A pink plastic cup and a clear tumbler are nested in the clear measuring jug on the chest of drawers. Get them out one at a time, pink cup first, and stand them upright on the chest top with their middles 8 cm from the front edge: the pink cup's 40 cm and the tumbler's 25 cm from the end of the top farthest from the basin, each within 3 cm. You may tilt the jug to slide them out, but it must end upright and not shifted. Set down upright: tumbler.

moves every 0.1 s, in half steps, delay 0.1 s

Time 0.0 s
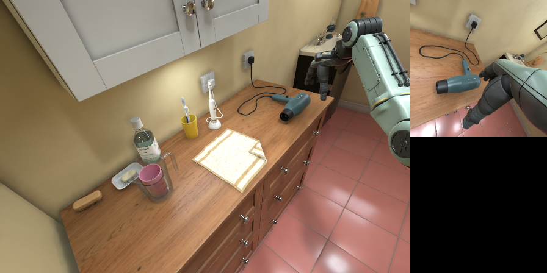C540 R599604428500600500502500600115t519487648i527625649m505626650r484626645e600578318

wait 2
Ri501500500m501500500r500488501
Ri502500500m502500500r500451492
Ri503500500m502500500r502430465
Rm502500500r503440438
Rr504472444
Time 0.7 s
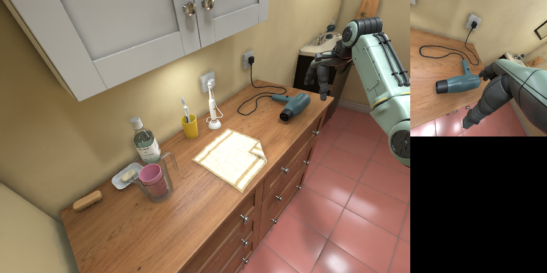C540 R599604428500600500502500600115t519487648i529625649m507626650r483577636e600578318

hold
hold
R498500499i500499500
R484498492498496499500t500504501i500494501m500496500
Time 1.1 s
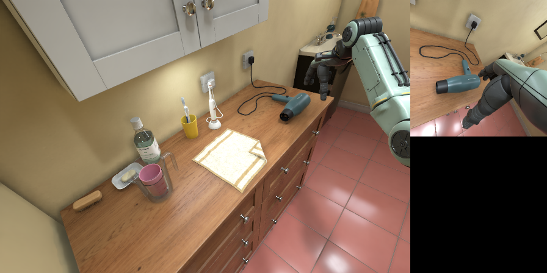C540 R599604428500600500502500600115t519487647i530625649m508626650r487549580e600578318

R467496485499492497500t500507501i500491501m500493500
R451496477500490496500t500510501i500489500m500490500
R436494470499486494500t500510500i500489500m500489500
R424492463497482493500t500510500i500490500m500489500
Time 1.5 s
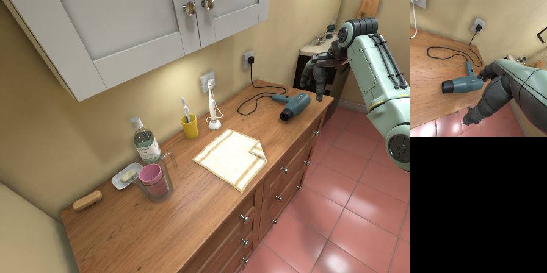C540 R592603425502600500497500600104t520494649i530615650m508619650r487549580e597579316

R413492458497480493500t500510500i501490500m500489500
R407492457497480493500t500511500i500489500m500489500
R407490457497480493500t500511500i500489500m500489500
R407490457497478493500t500511500i500489500m500489500
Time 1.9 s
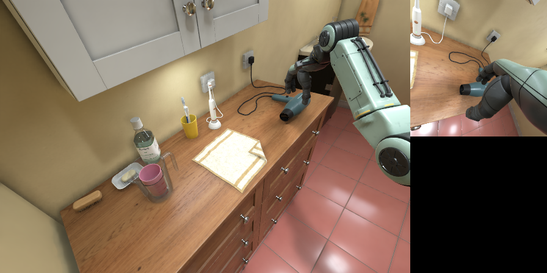C540 R574601416508600499482502598077t520507649i531602650m508605650r487549580e590582312

R408492455495478492500t500510500i500489500m500489500
R406492454495480492500t500510500i500489500m500489500
R405492456497480493500t500509500i500489500m500489500
R407492457497480493500t500509500i500489500m500489500
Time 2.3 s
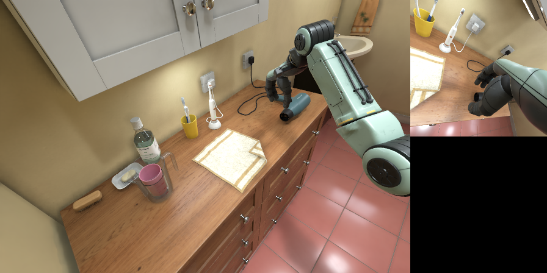C540 R553599407514599499467506594051t520520649i531588650m508591650r487549580e582582309

R408492455497480493500t500510500i500489500m500489500
R408494455497480493500t500510500i500494500m500489500
R406494454497480493500t500511500i500495500m500495500
R405492456497478493500t500500499m500499500
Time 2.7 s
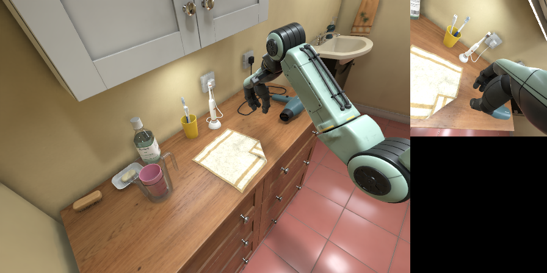C540 R533598397520598500453510588026t520531649i531575650m508577650r487549580e573582307

R407492457497480493500t500506498i500495498m500496498r500500498
R406494454497480493500t500501500i500499500m500498500r499500500
R406494454497480493500t500503501i500501500
R408496455497480493500t500502501r500500501
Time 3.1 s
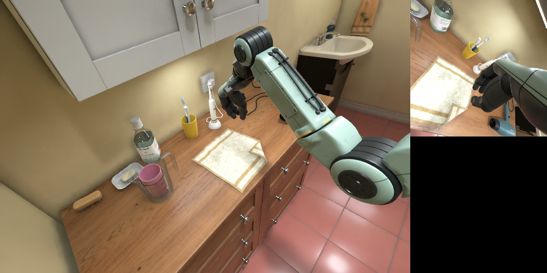C540 R512596387526597501441514579015t520537648i531570649m508572649r487549579e563579306

R408494455498480496500t500505499i500498499m500497499r500500499
R406496454498482496500t500502500i500501500m501500500r501500500
R406496454499482494500i500501500
R408496455499482494500
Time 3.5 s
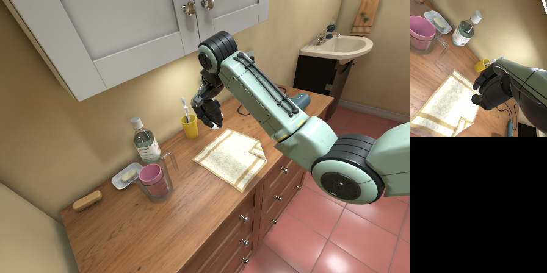C540 R491595377530595504431519569012t520541648i531571649m508571649r486549579e552574304

R410498456499482494500
R411500457498482496500m499500500
R416500458498484496500
R423500462498486496500
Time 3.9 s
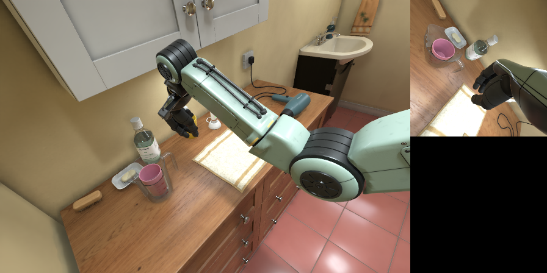C540 R471595368535594507423524559014t520540649i531573650m509573650r487549580e540567303

R429502466499488497500
R437504469498490499500
R444504473498492499500
R451504477500494500500
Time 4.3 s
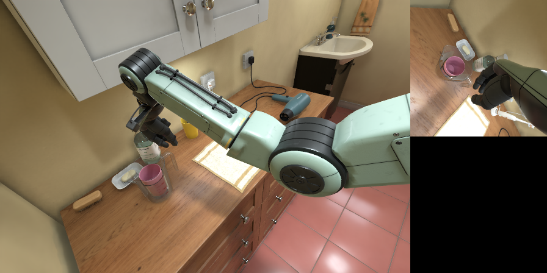C540 R455595360537592509419528551014t520540649i531573650m508573650r487549580e530559301

R459506479500494500500
R465506481
R471506487
R479506492501498503500
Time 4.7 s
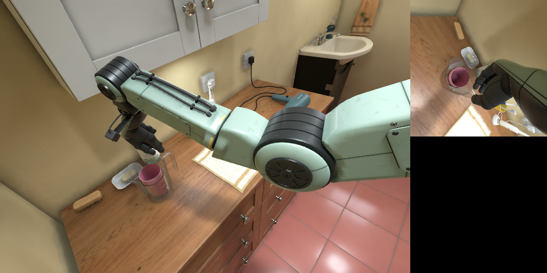C540 R445597355538592510417530548014t520540649i531573650m508573650r487549580e524553299

R488506493
R493502496
R497500498500500500500
hold
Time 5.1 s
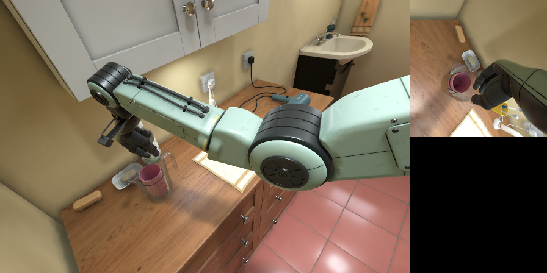C540 R441598354537592510416529547014t520540649i531573650m508573650r487549580e522551299

hold
hold
R501502491498500499500
R499506478495500497500
R498516473495500497500
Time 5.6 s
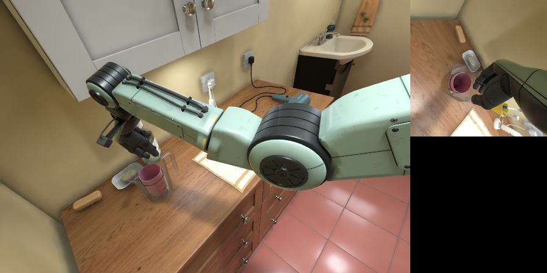C540 R441598353538592510417529547014t520540649i531573650m508573650r487549580e522551299

R500526474495500497500
R500532481495500497500
R501534491
R502536497498500499500
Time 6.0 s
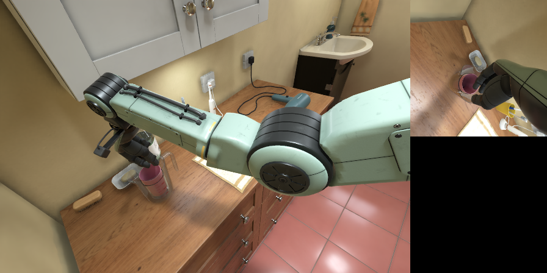C540 R441603347540591506418533546014t520540649i531573650m508573650r487549580e521551297

R504538498
R503534499498500499500
R503530499
R500526500t500499500
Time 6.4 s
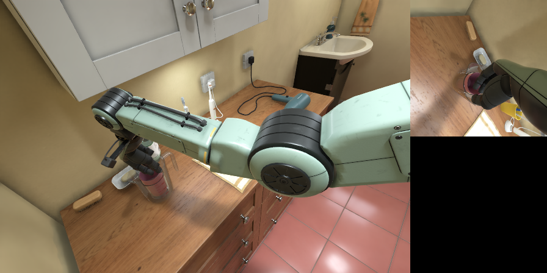C540 R441611347542591505418535545013t520541649i531573650m508573650r487549580e521552297

R500522500500500500500i500499500m500499500
R500516500t500502500r499500499
R498516499t500506498i500498499m500497498r499500497
R497514501501500503500t501511497i499496499m500495498r500500496
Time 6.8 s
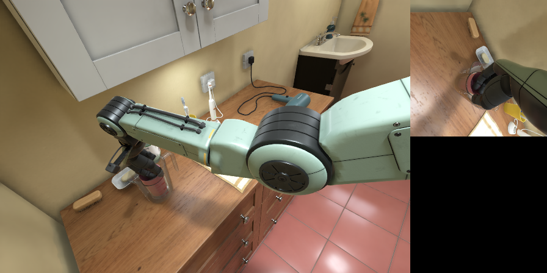C540 R441616347542591505418536545012t519541648i531572650m508572650r487549580e521551297

R497510501t502509497m500496498
R499506502t502511497i499496499m500495499r500500497
R502504501t501509497r500500497
Rm500496499r500500497
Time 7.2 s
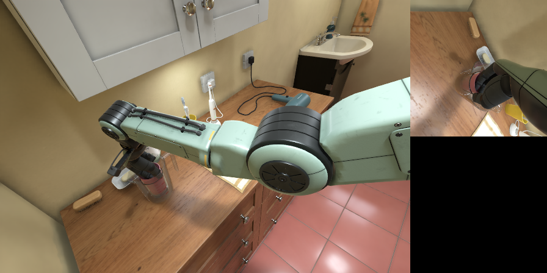C540 R441618347541591505418535545006t520545647i530570649m508570649r487549575e521551297

Rt501512496i500495498m500495498r500501497
Rt501513496r500501497
Rm499494498r500501497
Rr500501497
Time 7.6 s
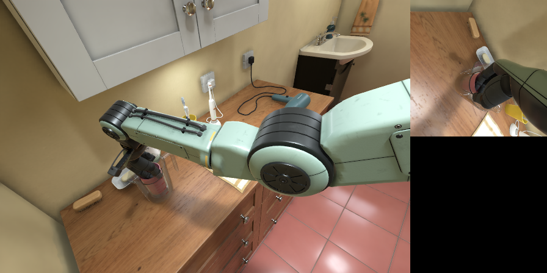C540 R441618347541591505418534545005t520546647i530569649m509569649r487549571e521551297

Ri499495499
hold
Rr500501498
R503500499502500504500
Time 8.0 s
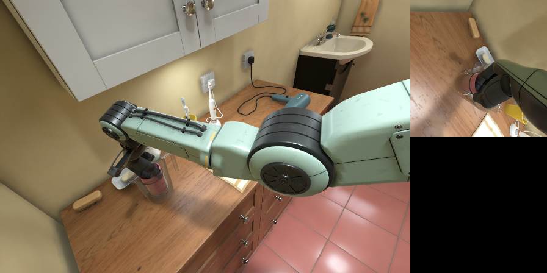C540 R441618347540591505417534545005t520546647i530569649m508569649r487550569e521551297

R504490498507500511500
R502480497510500518500t501514496i499494498m500493497
R499476497512500522500
R498474499515500526500t501512496i499492497
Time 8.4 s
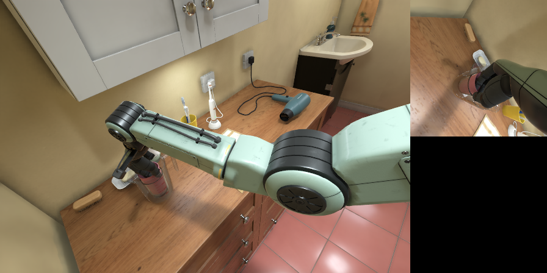C540 R440615347531595511414522547002t520548647i530569649m508569649r487551567e527560294

R498472499517500529500
R498470499516500531500
R499470497516502528500i499491497m499492497
R501468498515502526500
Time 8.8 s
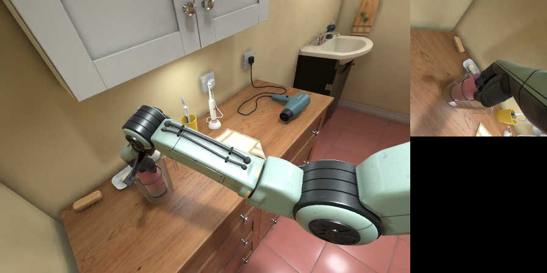C540 R439609347509597523412497548000t519550647i530569649m509569649r487551567e537572288

R502468497513500524500
R504468498511500521500
R503468499508500517500
R501464498505500510500
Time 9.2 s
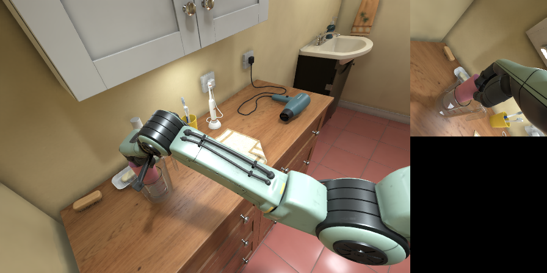C540 R439602347493595531415478547000t519549647i531568649m508569650r487551567e545579284

R503462499502500504500
R503456499
R504450498498500496500
R507446497497500493500
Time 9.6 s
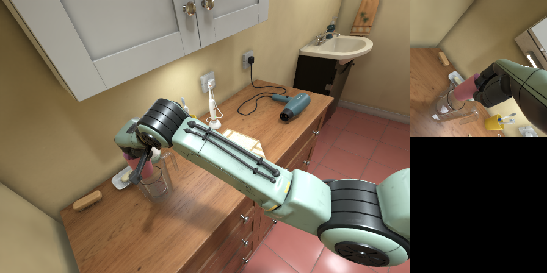C540 R439593346490594533415475547000t519549647i531568649m508569650r487551567e545579284

R509444496495500492500
R510452495495500492500
R508462495497500493500
R505476496
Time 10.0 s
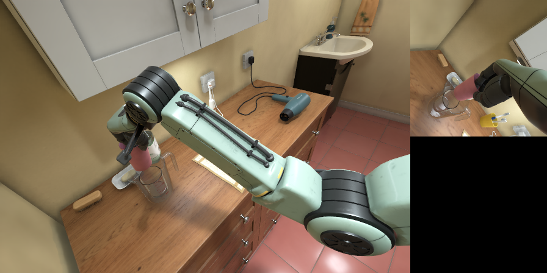C540 R441582345495595530414481547000t519549647i531568649m508569650r487551567e541575286

Rt502509497m499492496
hold
hold
R518498494
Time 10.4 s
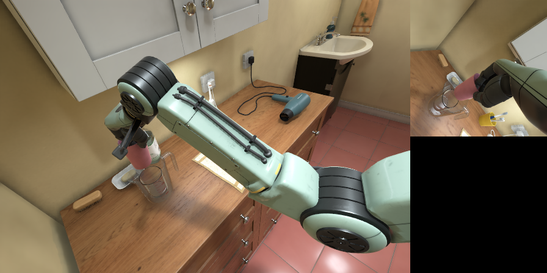C540 R442580345496595530414482548000t519549647i531568649m508568650r487551567e539574286

R536496487
R555498480503502499500
R570498475
R583500469503504499500
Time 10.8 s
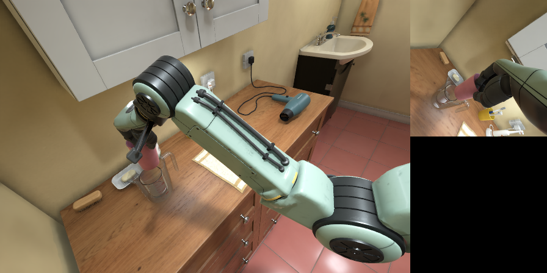C540 R451579341496595531414481548000t519549647i531568649m508568650r487551567e544578284

R593504468503504499500
R596510465503504499500
R596518465503504499500
R587540469501504498500
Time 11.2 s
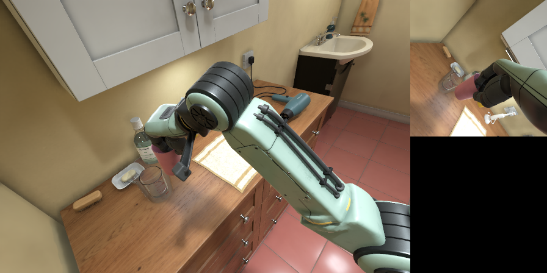C540 R471581334496594533416479550000t519549647i531568649m508568650r487551567e558587278

R571562476501504498500
R547582484
R527592491
R512590496499502497500
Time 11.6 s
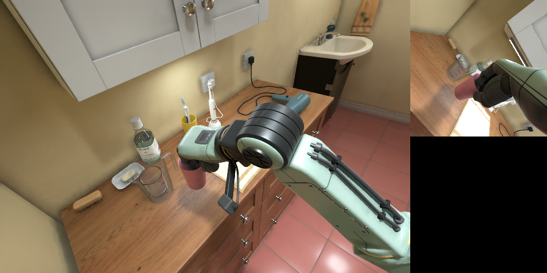C540 R484595329497594534417479551000t519549647i531568649m508568650r487551567e577594269

R503580499
R500568500
R501560498
R501550498
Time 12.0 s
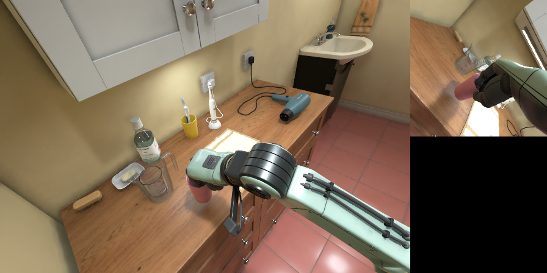C540 R485612329498594534417480552000t519549647i531568649m508568650r487551567e586596265

R500540500
R500528500
R502520501
hold
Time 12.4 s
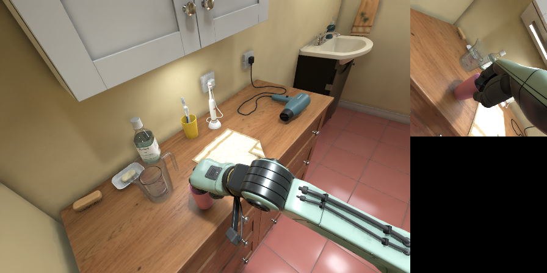C540 R485620329498594534417480552000t519549647i531568649m508568650r487551567e589596263

R501502498
hold
hold
Rt501506498i499493497m500494497
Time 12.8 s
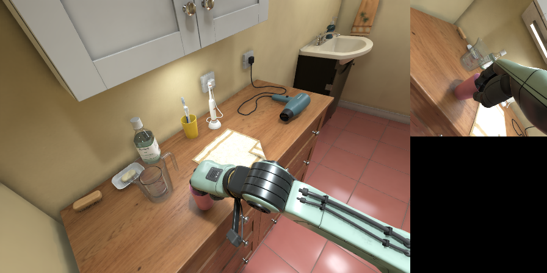C540 R485621329498594534417480552000t519549647i531568649m508568650r487551567e589596263

Rt500502499i500498499m500498499
Rt500499500i500501500m500501500
hold
Ri500501500m500501500
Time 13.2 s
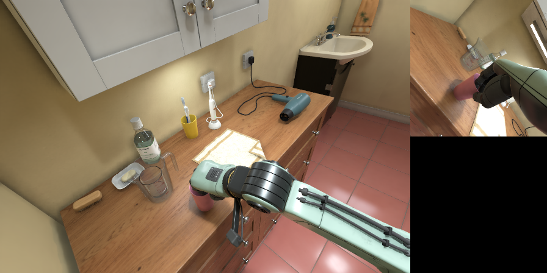C540 R485621329498594534417480552003t519547647i531568649m508570650r487551567e589596263

Rt500499500i500501500m500501500
Rt500497500i500503500m500503500
Rt500491500i500508500m500507499r500499504
Rt500491501i500507501m500506500r500498506
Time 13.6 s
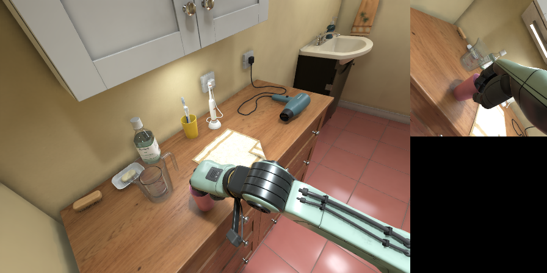C540 R485621329498594534417480552008t519545647i531571649m508572650r487551567e589596263

Ri500504501r500499506
Rt500496501r500499507
Rr500499506
Rr500499505
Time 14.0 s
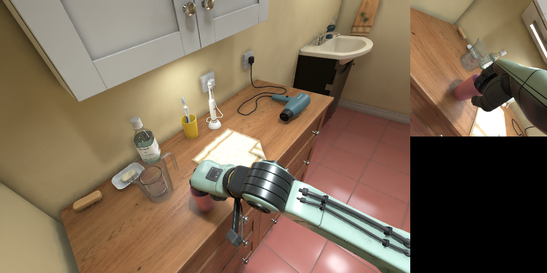C540 R485621329498594534417480552021t519537648i531576650m508577650r487549575e589596263

hold
Rr500500502
R500496500
R499478502
R497458501
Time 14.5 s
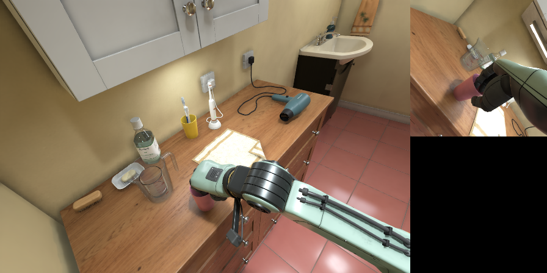C540 R485621329498594534417480552022t519536648i531576650m508577650r487549580e589596263

R493438503
R486426508
R469422516498498496500m500499500
R453428523494498491500t501501500i500499500m500498500
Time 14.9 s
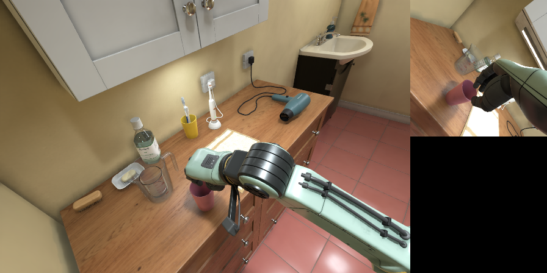C540 R484608330498594534417479552022t519536648i531576650m508577650r487549580e584595266

R438444528491500488500t501502500i500498500r500500499
R429462532489500484500t501499500i500499500m500499500r500499500
R427472535485498482500t500499500
R426478537485498482500t500504499i500498499m500497499r500500499
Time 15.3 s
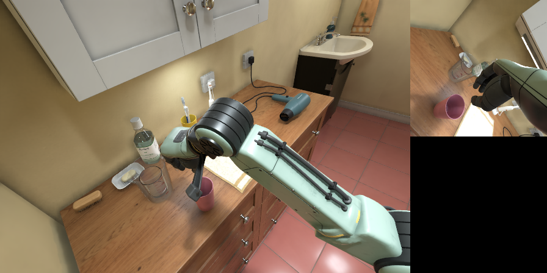C540 R471596335506596528415490552019t520537648i531575650m508575650r487548579e562589276

R427484535485498482500t500502500i500498500m500498500r500501500
R431492533487498483500
R435498530487498483500t500505499i499496499m500497499r500500498
R442504526487498483500t500500501i500499500m500499500r500499500
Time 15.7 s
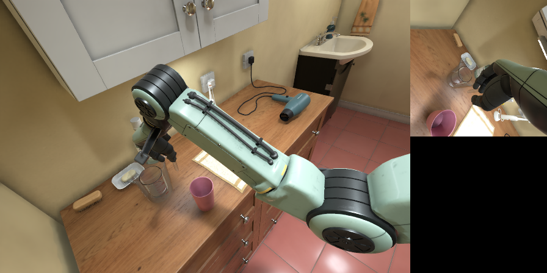C540 R456593343521596517414509551016t520538648i531573650m508573650r487549579e540574288

R450510524488498485500t500501500i500499500m500499500
R460516520490498489500t500497501i501502501m500501501r500500502
R470518514492498490500t500500501i500501500
R480516509494498494500t500500501m500501500
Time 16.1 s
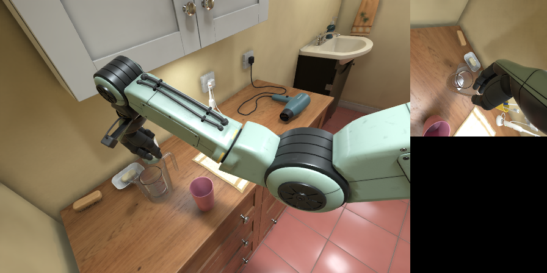C540 R445595348533594508416526548014t520540648i531572650m508572650r487548579e526558296

R487512506496498495500t500501500
R493508503
R496502502
hold
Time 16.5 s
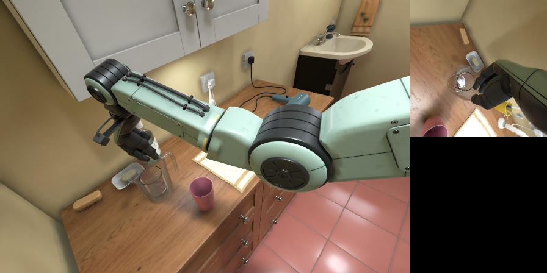C540 R442597349538592505417532546014t520540649i530573650m508573650r487548580e522551298

R500502500
hold
hold
R499516497
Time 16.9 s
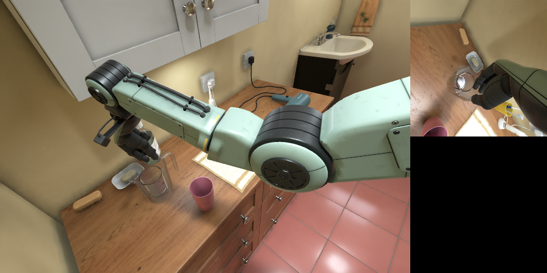C540 R442597349538593505417531546014t520540649i530573650m508573650r487548580e522552298

R497532493498500499500
R495544490
R494546491
R496550495
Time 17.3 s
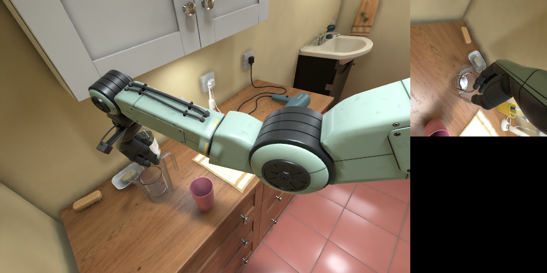C540 R441603348538592504417532546014t520540649i530573650m508573650r487548580e522552298

R499548497500500500500i500499500m500499500
R501546498
R502542501500500500500
R502536501
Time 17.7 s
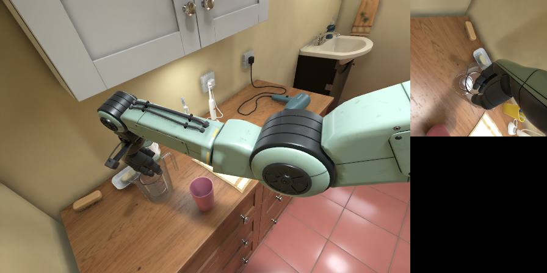C540 R441614347539592504417533546014t520540649i530572650m508572650r487548580e522552297

R500528500t500501500i500501500
R500524500501500503500i500500501
R500518500t500501500i500499500m500499500
R500514500t500503499r500500499
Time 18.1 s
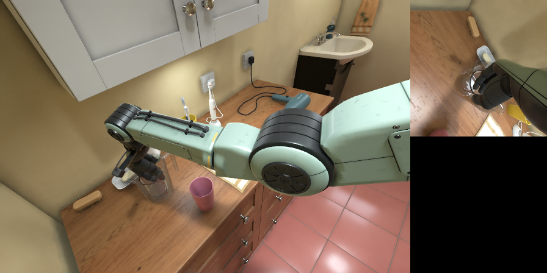C540 R441621348539592504417533546013t520541649i531573650m508572650r487548580e522552297

R498510499502500501500t500501500
R498508499
hold
hold
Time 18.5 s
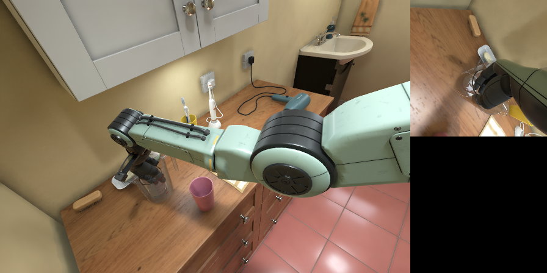C540 R440624347538592505417532546011t519541649i530571650m508571650r487548579e522553297

Ri500499500m500499500r500500501
Ri500496500m500495500
hold
Ri500496500m500495500
Ri500495500m499500500
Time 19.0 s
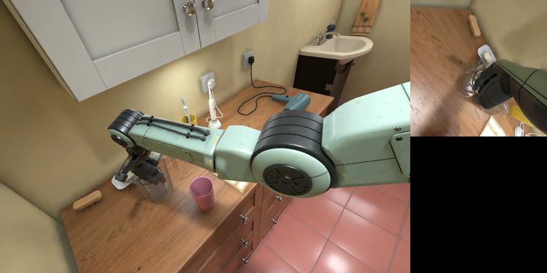C540 R440624347538592505417532546008t519541649i530568650m508568650r487548580e522553297

Rm500501500
Rt500503499i500500499m500498499
Rt501511497i499498499m500494498r500500498
Rt502518494i498494497m499490496r500500496
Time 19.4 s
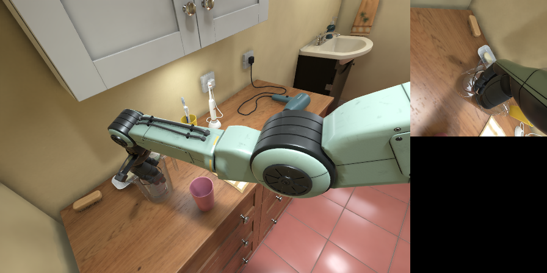C540 R440624347538592505417532546006t519541649i531564650m508568650r487548580e522553297

Rt501512497i499497499m499493497
Rt501512496i499495498m499493496r500500496
R502500501500500500500t502514495i499495498m499492496r500500497
Rt502516495i499494498m499491496r500500497
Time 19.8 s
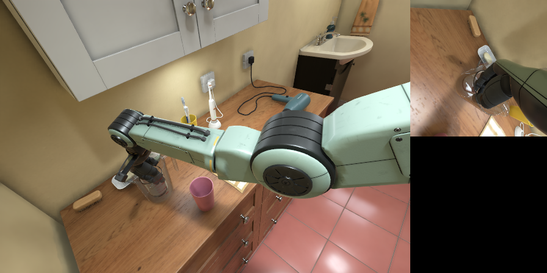C540 R440624347538592505417532546003t519543648i530564649m508567650r487548576e522553297

Rt502518494i499493497m499490495r500500497
Rt502520493i499492497m499489495r500501497
R503498499500500500500t503522492i498491496m499488494r500501497
R502490497502500504500t502519493i499492497m499489495r500501497
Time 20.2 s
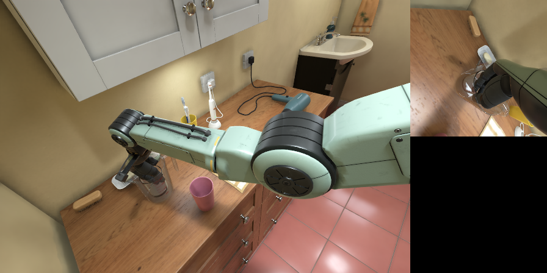C540 R440624348537593505417531546002t519544648i530564649m508566650r487549572e523553297

R504482493505500510500t502515495i499494498m499491496r500501497
R505476491509500515500t501514495
R504470493511500521500t501514495i498492497r500502498
R503464495513502524500t501512496
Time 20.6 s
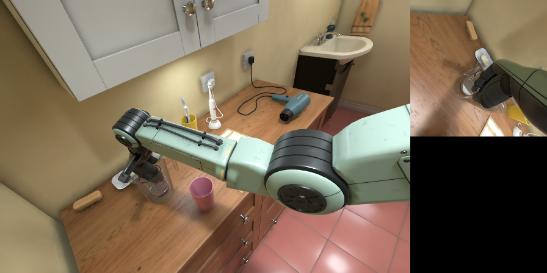C540 R440621347530595509414523547000t519546648i530565650m508566650r487550568e528562294

R505460496516502528500t502512496m500490495
R504458493517500529500t502515495i499491496m500489494
R507458493517500529500t502517494i498490496m499488493
R509456494516500528500t502518493i498489495m498487492
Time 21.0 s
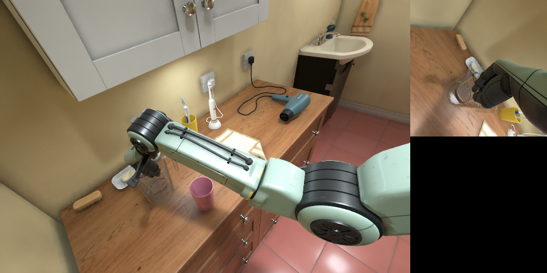C540 R440612346510597520412499548000t519546647i530564649m509566650r487552567e539574287

R510452495513500524500
R512446496512500522500m499487493
R510442495510500518500
R510438495506500513500
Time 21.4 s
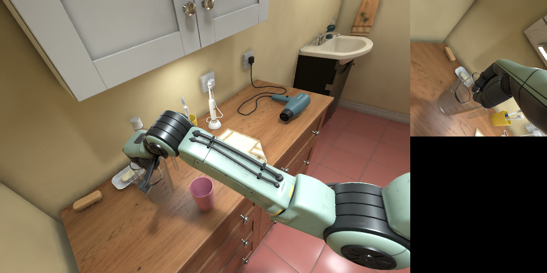C540 R442602345491595531415476547000t519547647i530564649m508566650r487552567e549581283

R508434495504500509500
R507440497502500504500
R504446498
R501458498
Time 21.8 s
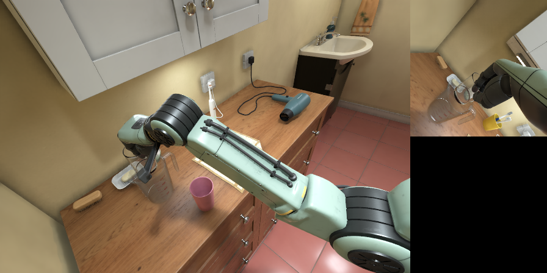C540 R443588344484593534417469546000t519547647i530564649m508566650r487552567e550582282

R500470500
R500484500t503517494m499486492
hold
hold
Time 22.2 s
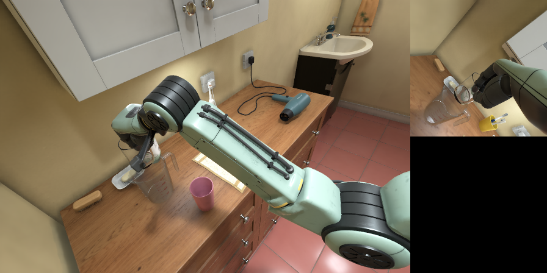C540 R443582344484593534417469546000t519547647i530564649m508566650r487552567e547580283

R508496484502498501500
R516496466502496501500
R526496446502494501500
R534496434502492501500
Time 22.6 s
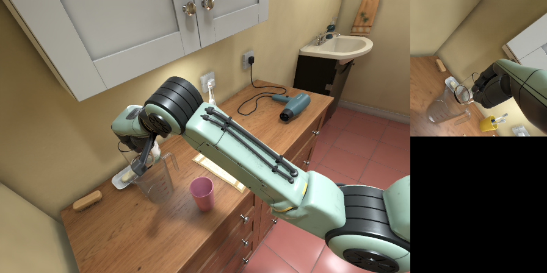C540 R445581341484593534416469545000t519547647i530564649m509566650r487552567e549582281

R538500423502490501500
R540504412501488503500
R543512407502488501500
R545522408500488500500
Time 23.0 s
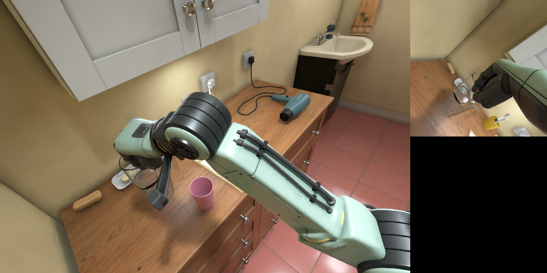C540 R452581324480592534414467538000t519547647i530564649m509566650r487552567e558588273

R539546421500490500500
R530572439500492500500
R519588462498494499500
R510592480498496499500
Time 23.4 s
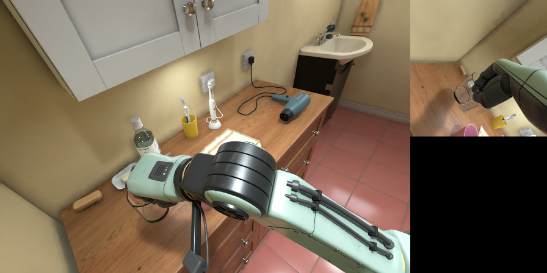C540 R460591306477591534411466531000t519547647i530564649m509566650r487552567e573593265

R505588491
R502578497t503516495m498485492
R501566498
R501558498
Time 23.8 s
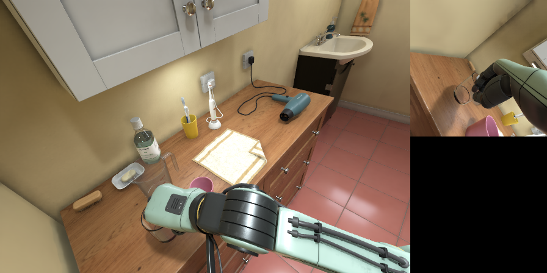C540 R462611304477592533410467529000t519546647i530563649m509566650r487552567e583595263

R501548498
R502538501
R502526501
R501518498
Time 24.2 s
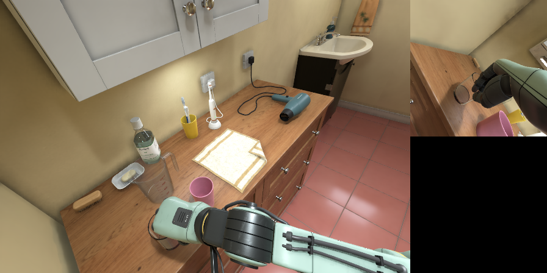C540 R462622304477592533410467529000t519546648i530563649m509566650r487552567e586596262

R501508498
hold
hold
hold
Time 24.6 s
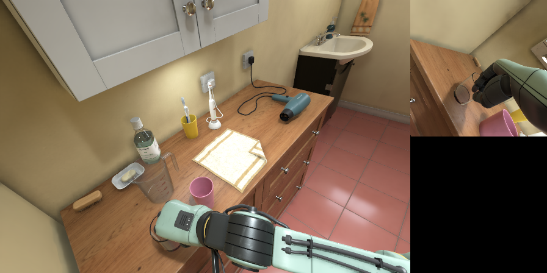C540 R462625303477592533410467529000t519546648i530564649m509566650r487552567e587596262

R500502500t501508498i499495498m498492496
Rt500499500i500499500m500499500
Ri500501500m500501500
Rt500499500
Rt500499500i500501499m500500499
Rm500501500
Rt500495500i500505500m500505499r500500501
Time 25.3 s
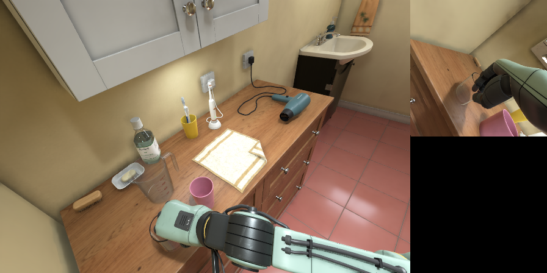C540 R462625303477592533410467529004t519544648i531566649m509568651r487552567e587596262

Rt500490500i500511500m500511499r500498505
Rt500491501i500512501m499509499r500496508
Rt500495501i500507501m499505500r500497508
Rt500500501i500501501m499500500r500499507
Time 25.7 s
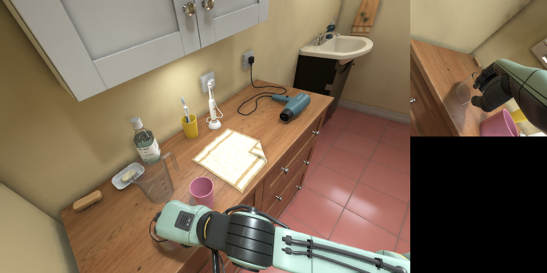C540 R462625303477592533410467529023t519535648i531577649m509578650r487549573e587596262

hold
R500490500t500501500m500499500r500500503
R500474500
R500454500
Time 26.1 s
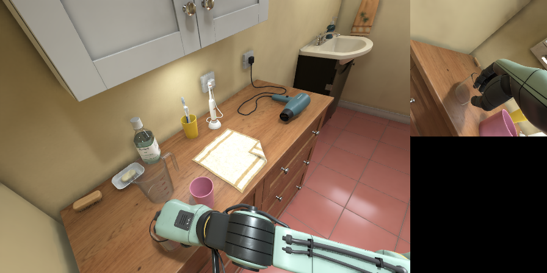C540 R462623303477592533410467529022t519536649i531576650m508577650r487548579e587596262

R500438500
R503426499t500497500i500503500m500503500
R511418497500500500500t500496500i500504500
R518420494t500497500i500503500
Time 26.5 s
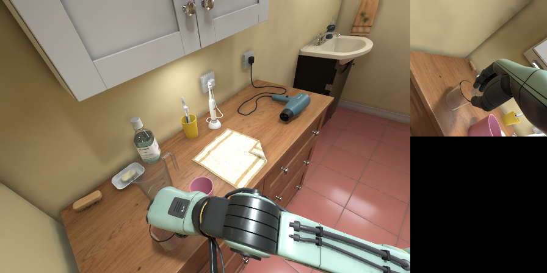C540 R462609303476592533410467529025t519535649i531578650m508578650r487548579e584596263

R522432495t501495500i500504500m500504500
R520448494t501498500i500502500m500502500
R518466494t500495500i500505500m500505500
R509482496t500494500i500506500m500506500
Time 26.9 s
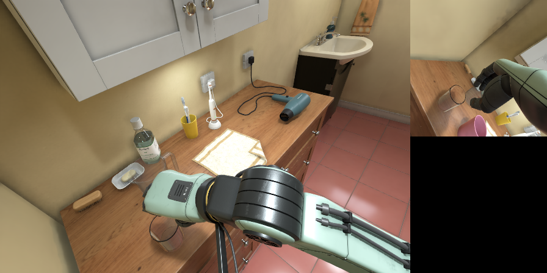C540 R467595302476591533410466529033t520530649i531582650m508582650r487548579e582595263

R503494499
R500498500
hold
Ri500501500
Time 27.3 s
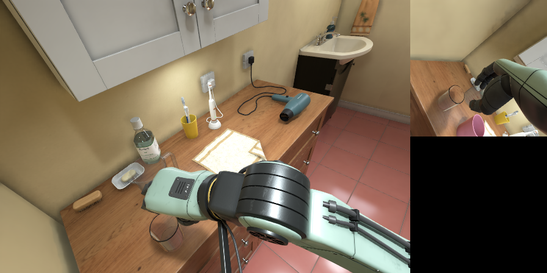C540 R468594302477592533410467529044t519525649i531588650m508588650r487548579e582595263

hold
hold
hold
hold
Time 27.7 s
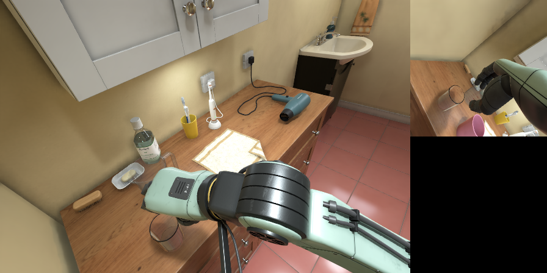C540 R468594302477592533410467529045t519524649i531588650m508588650r487548579e582595263

hold
hold
hold
hold
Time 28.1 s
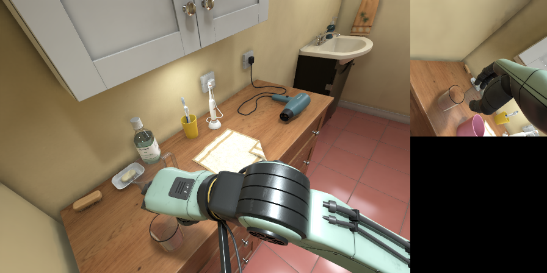C540 R467594302477592533410467529045t519524649i531588650m508588650r487548579e582595263

done
